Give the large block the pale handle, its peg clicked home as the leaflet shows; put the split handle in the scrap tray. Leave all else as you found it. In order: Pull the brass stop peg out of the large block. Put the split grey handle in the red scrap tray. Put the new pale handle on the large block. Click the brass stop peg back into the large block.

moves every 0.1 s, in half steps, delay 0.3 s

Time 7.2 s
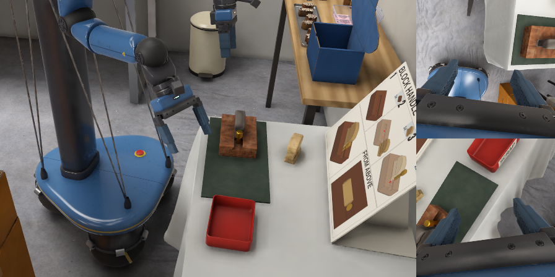C538 R500678472544580461423512437094e418638552 L525666570515596478478481404094e464636637

hold
B501497496
B505490484
B510480469
B514471455
B517463443
B519458435
B520455431
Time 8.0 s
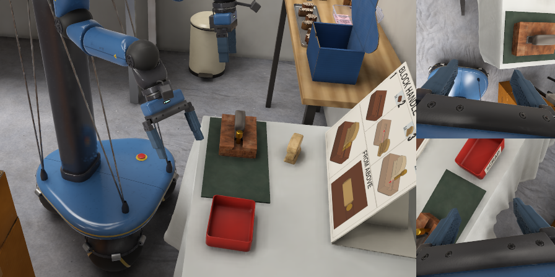C538 R492677462542580457419511442094e416638547 L524665558513596476472481406094e466636630

B520455430
B519457432
B517461438
B515467448
B512475461
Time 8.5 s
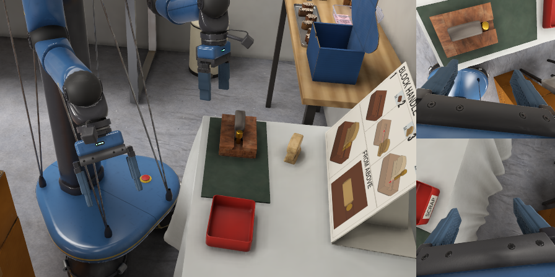C538 R457678420530581449407512465094e405638524 L512666505507596475449482416094e474636592

B508485475
B503494490
hold
hold
hold
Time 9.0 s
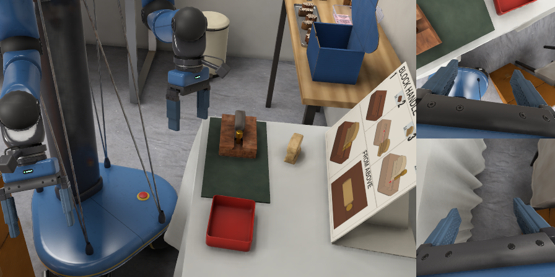C538 R430678400522581445403512479094e394638509 L497666475503597474437482425094e473636564

hold
hold
hold
hold
hold
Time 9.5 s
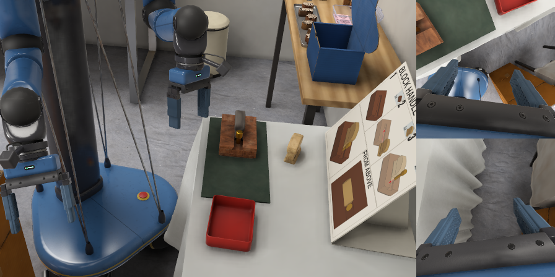C538 R431677401522580445403512479094e394638509 L498666477503596474437481425094e473636564

hold
R520500517505500497500 L504502507499492504500
R542502532512500493500 L509504513500484508500
R562502549519500491500 L514508521499476510500
R579502562524500489500 L519508527498470512500
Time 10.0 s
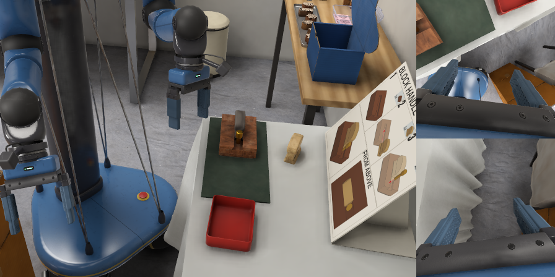C538 R431677401522581445403512479094e394638509 L498666477503596473437481424094e473636564

R586502568527500487500 L522510532498468514500
R588502569526500489500 L520510531497468516500
R588502569528500492500 L520510529497468516500
R588502569527500494500 L520508529499468516500
R586502568526500496500 L520508529499466516500
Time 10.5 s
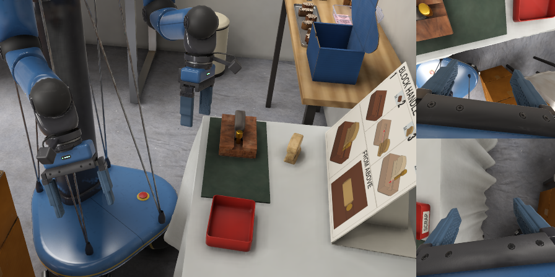C538 R450678417529588462404524483094e393638508 L502668484499596472461474412094e473637569

R585502570528500496500 L520508529498466514500
R586502568530500499500 L518508529498468514500
R586502568529502503500 L520508529497468516500
R585500570526502504500 L520508529497468516500
R583500570525502506500 L521508527497468516500
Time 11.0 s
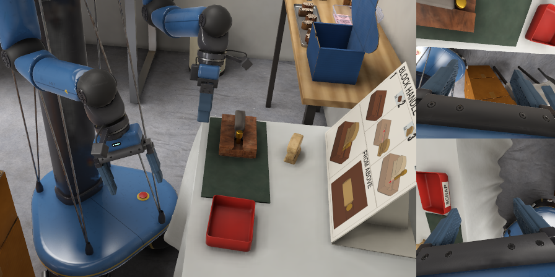C538 R474679436532593485405531491094e398638501 L508670492494595469495468405094e472638575

R584500568527502508500 L520508529497468516500
R582500567524500510500 L520506529497468516500
R582500567524500511500 L521506527498468514500
R582500567523502513500 L519508527498468514500
R581498569521502515500 L519508527495468515500
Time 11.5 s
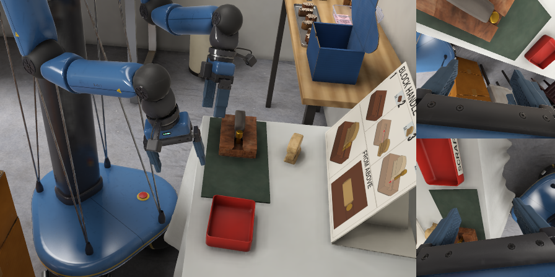C538 R497679455526596508403526500094e412636493 L513673500490592463529467410094e470638581

R580498566518502516500 L521508527495468515500
R579498564517502518500 L521508527497468516500
R575498563516500517500 L521506527497468518500
R560498550512500514500 L521506527495468517500
R542498534510502509500 L519508527495468515500
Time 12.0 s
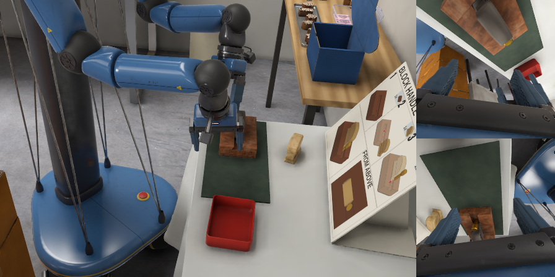C538 R521680476510596527401508506094e440625487 L519675508489589456562472427094e466638585

R520500517 L519508527497468516500
R505500506502500501500 L519506527495468515500
L519508527495468515500
L519510527495468517500
L521512525495468517500
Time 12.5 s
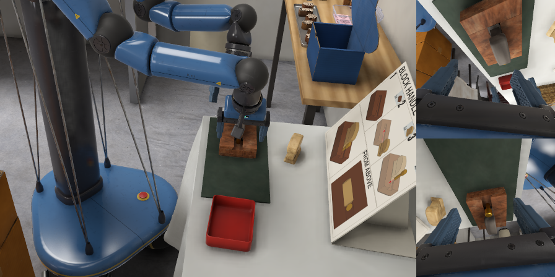C538 R530680485502594534400500507094e453616487 L525677515490586449583480449094e463638586

L521512525495468517500
L520512525493470515500
L518512522493472515500
L515510519496476513500
L512506514498482508500
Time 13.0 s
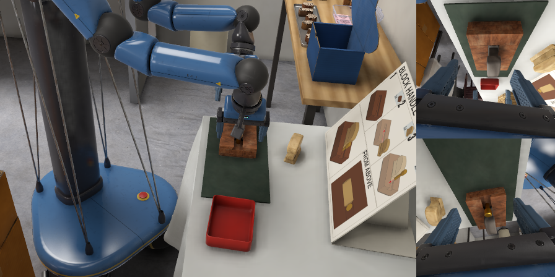C538 R530680484502594534400500506094e453616487 L530680522493581442597492477094e460638587

L506502508499492504500
hold
L500500500500500500500
hold
R499500502498500499486 L499500498500500500489
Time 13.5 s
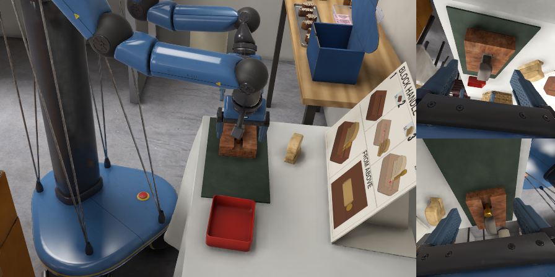C538 R530680484502594534400500506094e453616486 L533682526496578438600500493094e459638587

R500504513494500500500 L499504483
R502510526487500502461 L497512468500500500469
R504518541479502502500 L498520451
R506526550472502502460 L497524441500500500461
R505534544479502502461 L496524444
R503538532487500500470 L497524455500500500485
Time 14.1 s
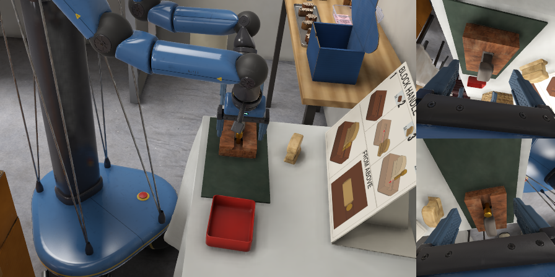C538 R531681488501596527400500507087e452617489 L533684521496578438600500493083e460638587

R502536520 L499522464
R501528511 L498516474
R501514504 L498510487
R499504502
hold
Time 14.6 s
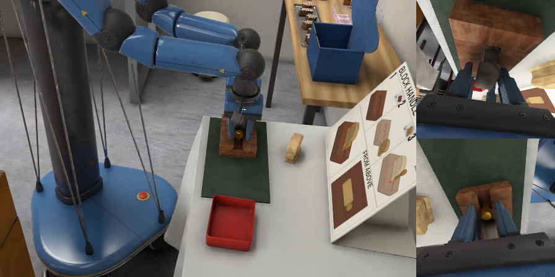C538 R532691498501599514400500507036e452618497 L532691508496579438600500493046e466638585

R500500500500500500464 L499498502500500500460
L500498500500500500460
L500498500500500500460
hold
R500498500 L500500500500500500463
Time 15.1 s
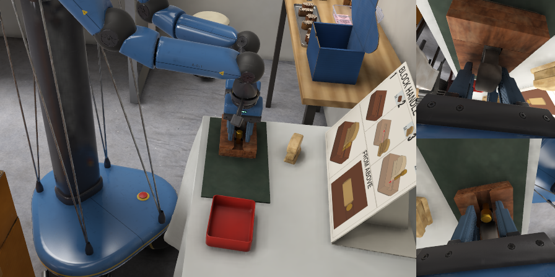C538 R532692498501599514400500507036e453618497 L532691507496579438600500493046e466638584

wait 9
R500496500
hold
hold
L499506498
R500494500 L499512498
R500490500 L499514498
R500484500 L499516496
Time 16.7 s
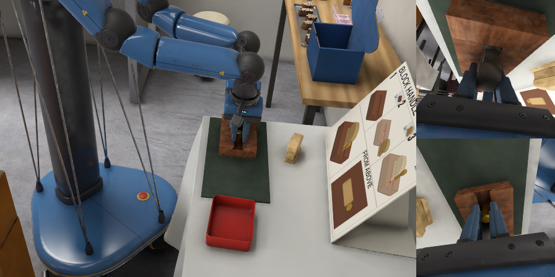C538 R532692498501599514400500507017e453618497 L532691507496578438600500493032e466638584

R500476500
R502468499
R502466499
R501474498
R499478496 L499512498
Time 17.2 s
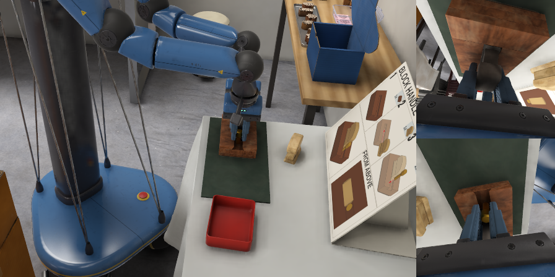C538 R531691498502599513400501508017e452618498 L532691507496578438600500493032e466638584

R502480494 L498506499
R502484494 L498504499
R501488496 L500500500
R499494498
hold
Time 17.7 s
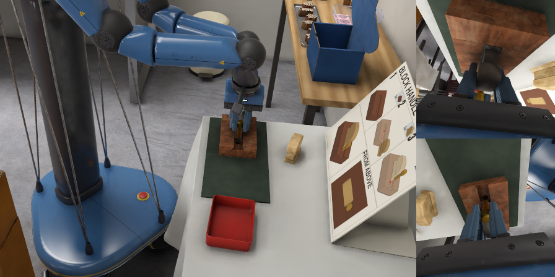C538 R532682497501599514400500507017e451619497 L532691507496578438600500493032e466638584

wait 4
R500500500
hold
R499500502
hold
R500500500
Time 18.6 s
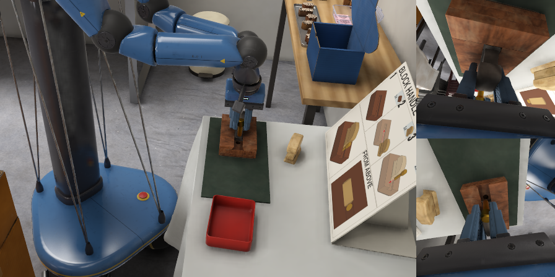C538 R531681497501599514400500507017e451619497 L532691507496578438600500493032e466638584

R501496496
R497484482
R489472469502504501500 L499500498
R461474457507510498500 L497502482
R436482451511516497500 L495502461
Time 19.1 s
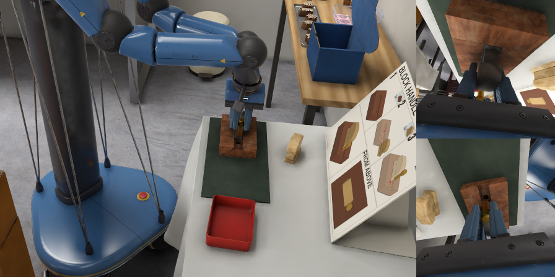C538 R531681496501599514400500507017e451619497 L532691507496578438600500493032e466638584

R416494453514522496500 L493502435
R410502458516524495500 L492502418
R408506459518526495500 L493502414
R410506460518526495500 L492502416
R409506462516524495500 L493502420
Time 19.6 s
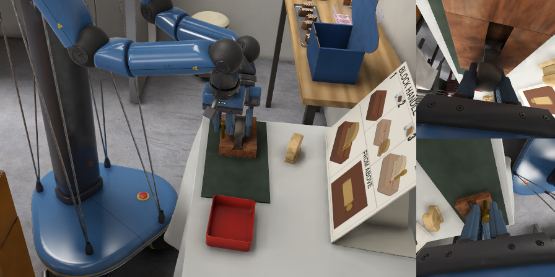C538 R517676484507597522402502522017e439627492 L531691497496579438600500493032e470638582

R409506462516524495500 L493502429
R412506460516524496500 L494502439
R416506461514524496500 L496498446
R432504469512520495500 L497484455
R452502479509514499500 L496472457
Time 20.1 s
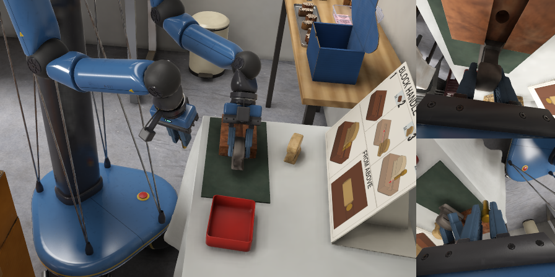C538 R489678472520591535412501547017e411636493 L530692474496579438600500493032e480636570

R476500490 L494470439498496499500
L491476420500492500500
R502500501500500500500 L489488407500492500500
L488498402500492500500
L488504402501490498500
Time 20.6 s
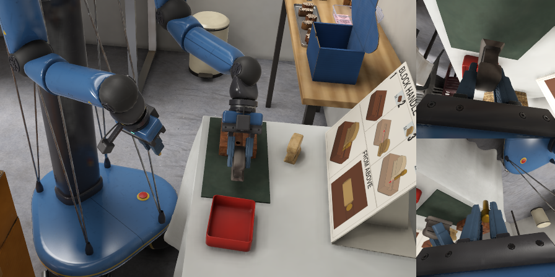C538 R478678467526588539417500556017e404638496 L529687460497578438600500496032e483634562

L488504409501490498500
L489502428500494500500
L493500450500496500500
L497500476
L500500494
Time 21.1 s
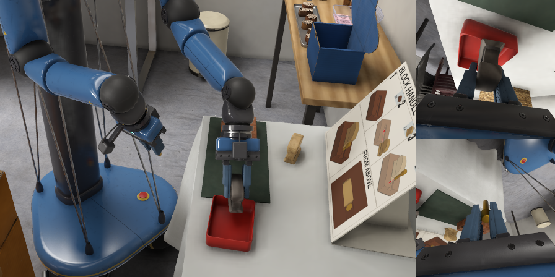C538 R478678467526588539417500556017e404638496 L525687432503579438600500504032e489623539

hold
hold
L499514502500498500500
L500530500
L500536500
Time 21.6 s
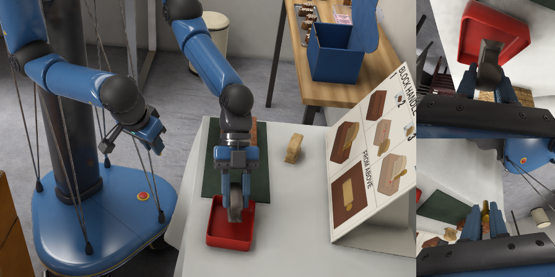C538 R478678467526588539417500556017e404638496 L525687429503579439600499505032e490620535

L502536501
L499532502
L500522500498500499512
L500510500
hold
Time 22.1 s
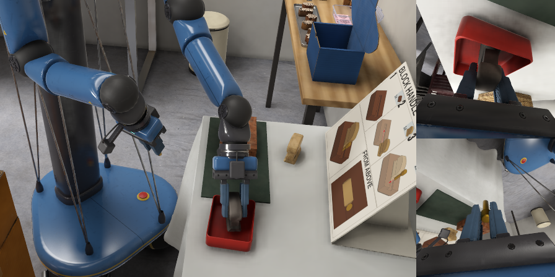C538 R478678467526588539417500556017e404638496 L525696429504579439600500506032e491618532

hold
hold
hold
hold
hold
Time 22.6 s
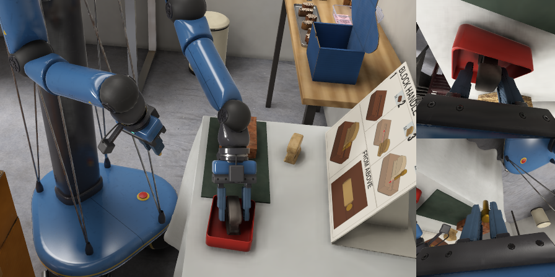C538 R478678467526588539417500556017e404638496 L525698429504578438600499506044e492616530

hold
L498480508
L499458516
L506440533502502501500
L516432549504504501500
L534452567508506500500
L549476578511510499500
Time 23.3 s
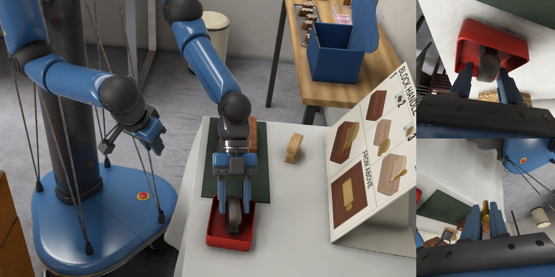C538 R478678467526588539417500556017e404638496 L526690433504579438600499505044e489622538

L555492580511512499500
L556498582508512500500
L556500582506514502500
L554502584505514504500
L554500582503514503500
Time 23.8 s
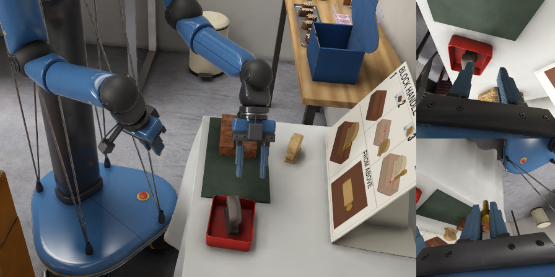C538 R478678467526588539417500556017e404638496 L536682451499583444600499498044e491627548

L557500580501514502500
L555500580499514504500
L555500580497514503500
L555498580495514503500
L555498580493514502503
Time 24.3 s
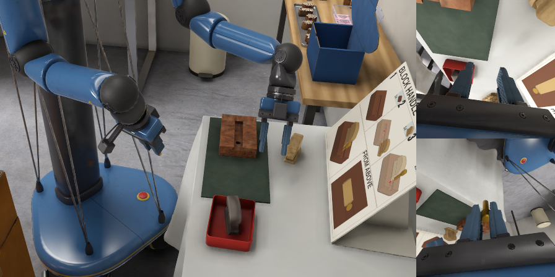C538 R478678467526588539417500556017e404638496 L553683476489584447598503483044e498629558

L555500580491516501500
L553506579491516501523
L552516575491514501500
L548526567489512501525
L538526554490510499500
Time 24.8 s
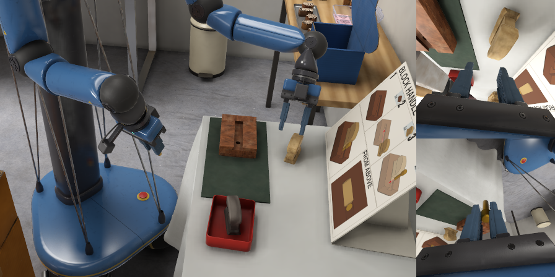C538 R478678467526588539417500556017e404638496 L566683496480580444595503470047e505627564

L524520537492508500500
L511510518
hold
L500500500
hold
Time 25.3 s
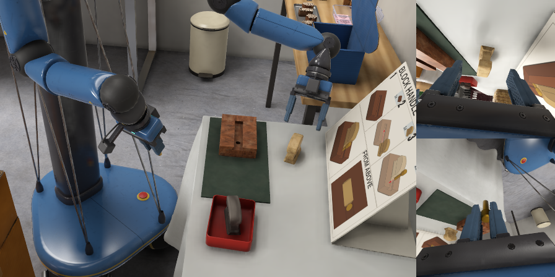C538 R479678467526588539417500556017e404638496 L576688511473574439592500461079e518621569

L499500498500500500494
L494506486
L486512471500500500481
L479520454
L473526444501500498491
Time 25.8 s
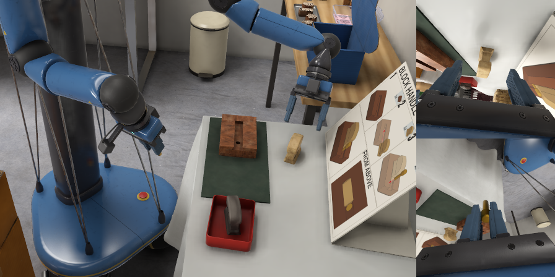C538 R478678467526588539417500556017e404638496 L576689510474575439592500461077e518621569

L474526448
L479526458500500500495
L487522469
L490516478
L495510488
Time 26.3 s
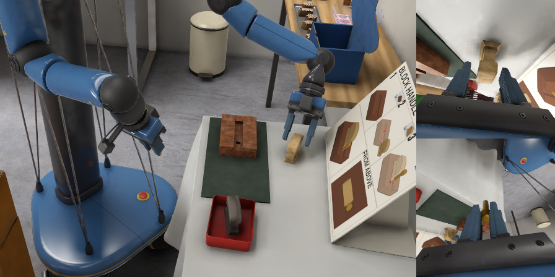C538 R478678467526588539417500556017e404638496 L570695498474575439592500460046e518620563

L499502496
hold
L498500501500500500460
L499500502500500500460
L500498500500500500460
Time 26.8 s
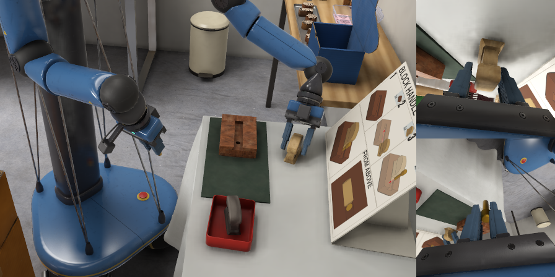C538 R478678467526588539417500556017e404638496 L569698493474575439592500460046e520617559

L500498500
hold
L500500500500500500463
hold
hold
hold
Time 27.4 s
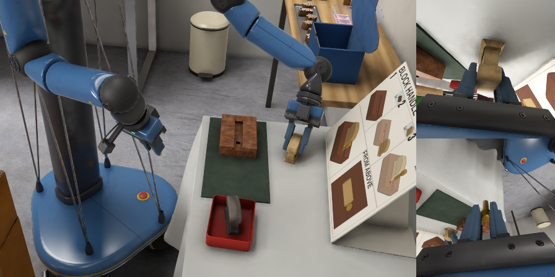C538 R478678467526588539417500556017e404638496 L568698493474575439592500460032e520617559

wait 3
L496478499
L491452495500498500500
L479432487500494500500
L465424479500492500500
L444446464498488499500
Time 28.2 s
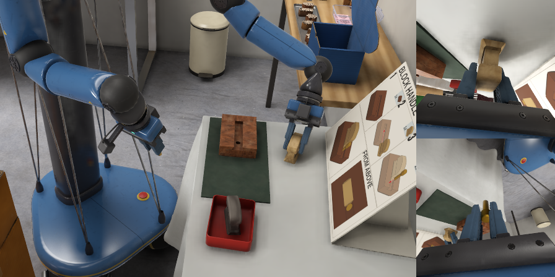C538 R479678467526588539417500556017e404638496 L568695493474575439592500461032e515621561

L425474450498484501500
L417494443499480502500
L418498441499480502500
L417498443498480499500
L418502447498480499500
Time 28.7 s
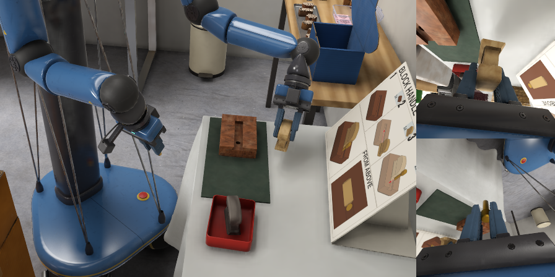C538 R478678467526588539417500556017e404638496 L554682484482575437596500472032e496631564

L426516462500482500500
L437530481499484502500
L463534505
L487530523498496499500
L499518518
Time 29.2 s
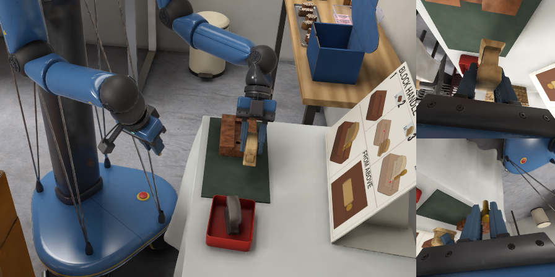C538 R478678467526588539417500556017e404638496 L535684471493575435599500488032e483635567

L500506506500500500500
hold
hold
L500500506
L501500511
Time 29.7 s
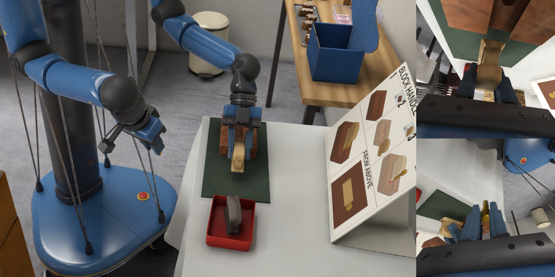C538 R479678467526588539417500556017e404638496 L530690473496575433600500493032e479636571

L502500513
L503500511
L501500511
L500500508
L500502506
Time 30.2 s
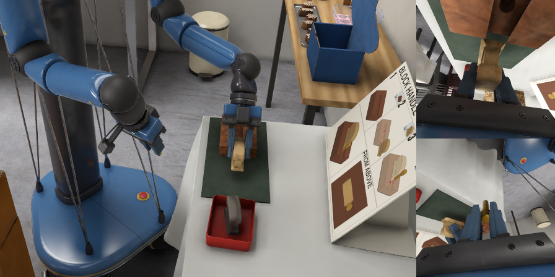C538 R478678467526588539417500556017e404638496 L530690475495575434600500493032e478637572

L500502506
L501502511
L500500513
L500500515
L502500515
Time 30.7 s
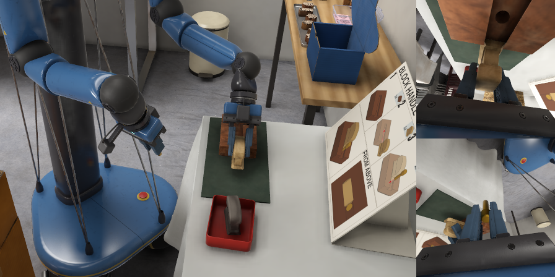C538 R478678467526588539417500556017e404638496 L530691477495575434600500493032e477637573

L501500511
hold
hold
hold
R520502510498494501500 L500500519
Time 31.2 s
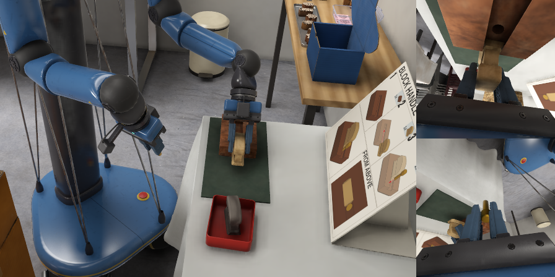C538 R478678467526588539417500556017e404638496 L530691481495575434600500493032e476637575

R542504521493488502500 L504500541
R566504531488482505500 L506500556500500500500
R582506538486476506500 L506500562
R590506540484474505500 L507500567
R591504538484474505500 L505500564
R591504536484474505500 L504500554
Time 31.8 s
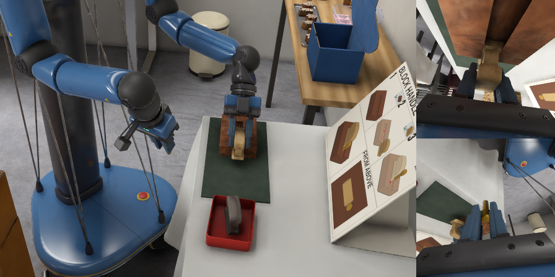C538 R487679471521591536413500549017e409637494 L531691488495575434600500493032e473638579

R593504537484474504500 L504500543
R593504537484474504500 L503500532
R591504536484474505500 L501500523
R579506541484478504500 L500500513
R565510547487484502500
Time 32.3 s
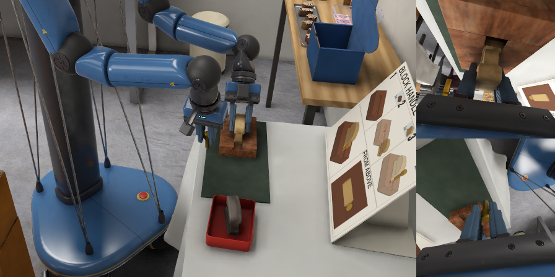C538 R512681482508596525403501525017e432630491 L532691504495575434600500493032e467638584

R538512547494490500500
R515510540
R501508523
hold
L500500500502500501500
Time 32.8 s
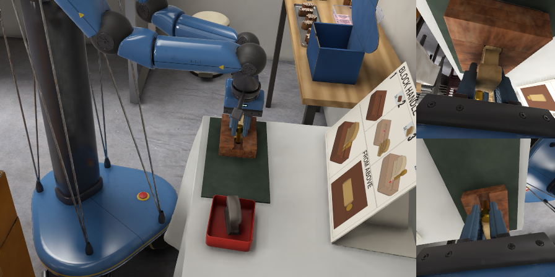C538 R531684495500599514400499507017e452618497 L532691507495575434600500493032e465638585

hold
hold
R501506504498500501500
R500514506
R500514506
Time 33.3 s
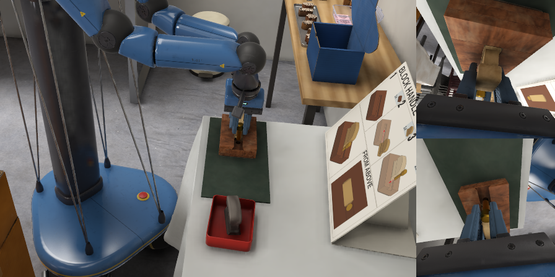C538 R531685497501599515400500507017e452619497 L532691507495575434600500493032e466638585

R501512502
R502510501
R500510500
R500510500
R500514500
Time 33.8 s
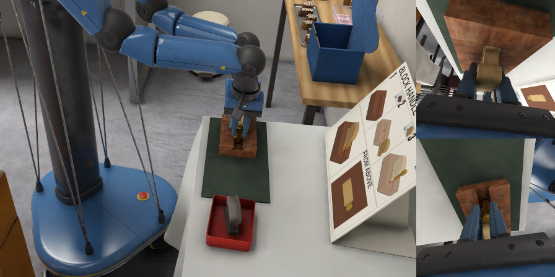C538 R531688498500599513400499507017e452618498 L532691507495575434600500493032e466638585

R500520500
R500524500
R498524499
R498528499
R498528499
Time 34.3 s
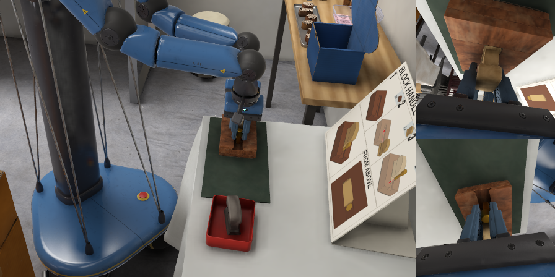C538 R532691498500599514400499507017e454617497 L532691507495575434600500493032e466638585

hold
hold
R498512499
R498504501
R498498501
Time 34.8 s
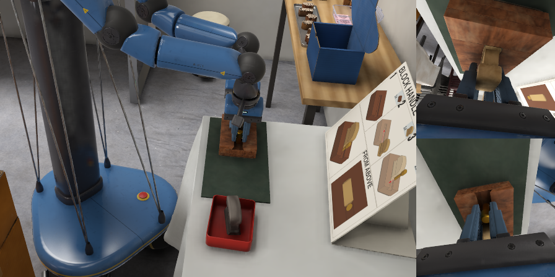C538 R532692498500599514400499507017e454616497 L532691507496575434600499493032e466638585

R498496501
R498494499
hold
hold
hold
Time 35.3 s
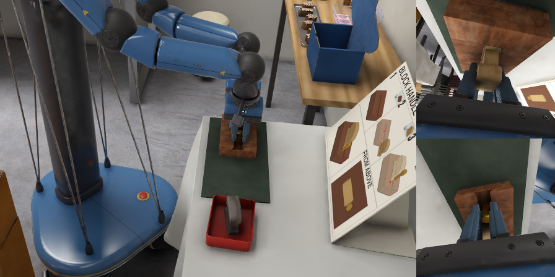C538 R532692498501599513400500507017e453618498 L532691507495575434600500493032e466638585

R500496500
R500498500500500500527 L499502502501500498524
hold
hold
hold
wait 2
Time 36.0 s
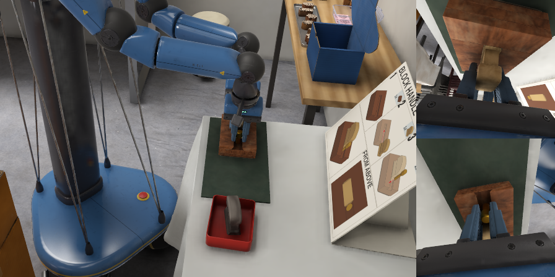C538 R532692498501599513400500507023e453617498 L532691507496575434600499493032e465638585

R498498499 L502496501
R496478493502500501500 L501484509
R495458482504502499507 L502468521
R488454463514510496500 L501452536
R479460447525516495515 L502440547
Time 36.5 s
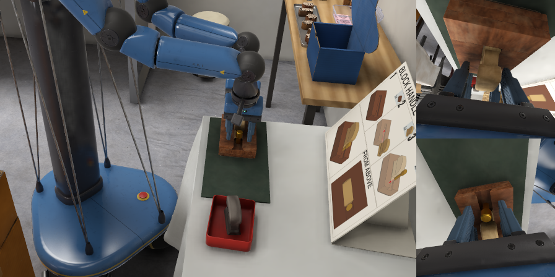C538 R531691498500599513400499507044e453618498 L532691507495575434600500493056e465638585

R476466440529518494500 L504440554
R476470440531520493511 L506448556
R478472441531520493500 L504460547
R480474444530518492504 L504472535
R483478455525514495500 L503486518
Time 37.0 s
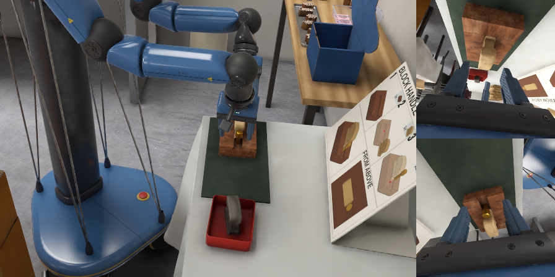C538 R527680485507595531402501519066e447621490 L533677519496575434600499493056e461638586

R489484469518512497500 L501496504
R495492484
hold
L499500502
hold
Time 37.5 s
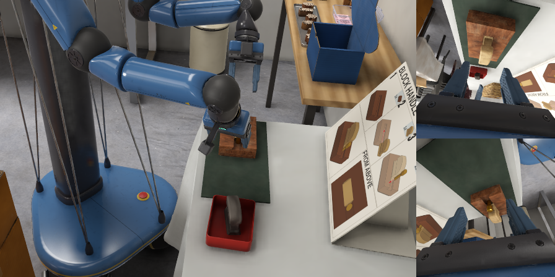C538 R523674473518585550406500534070e441622480 L534672525496575434600499493056e460638586

hold
hold
hold
hold
hold
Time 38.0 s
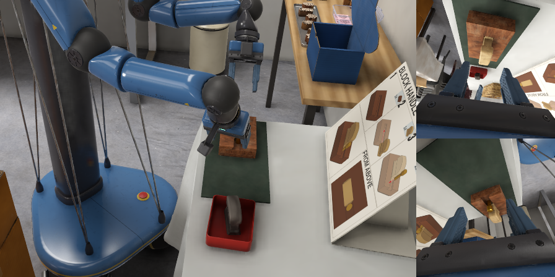C538 R523674473517585550406500533070e441622480 L534672526496575434600500493056e460638586

hold
hold
hold
hold
hold
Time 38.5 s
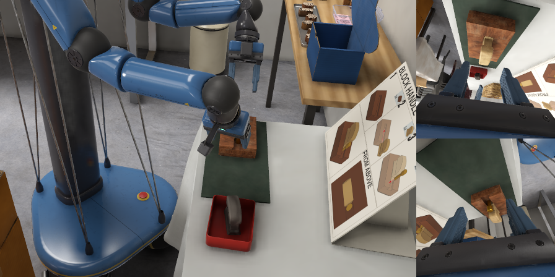C538 R523674473517585550406500533070e441622480 L534672526496575434600500493056e460638586

done
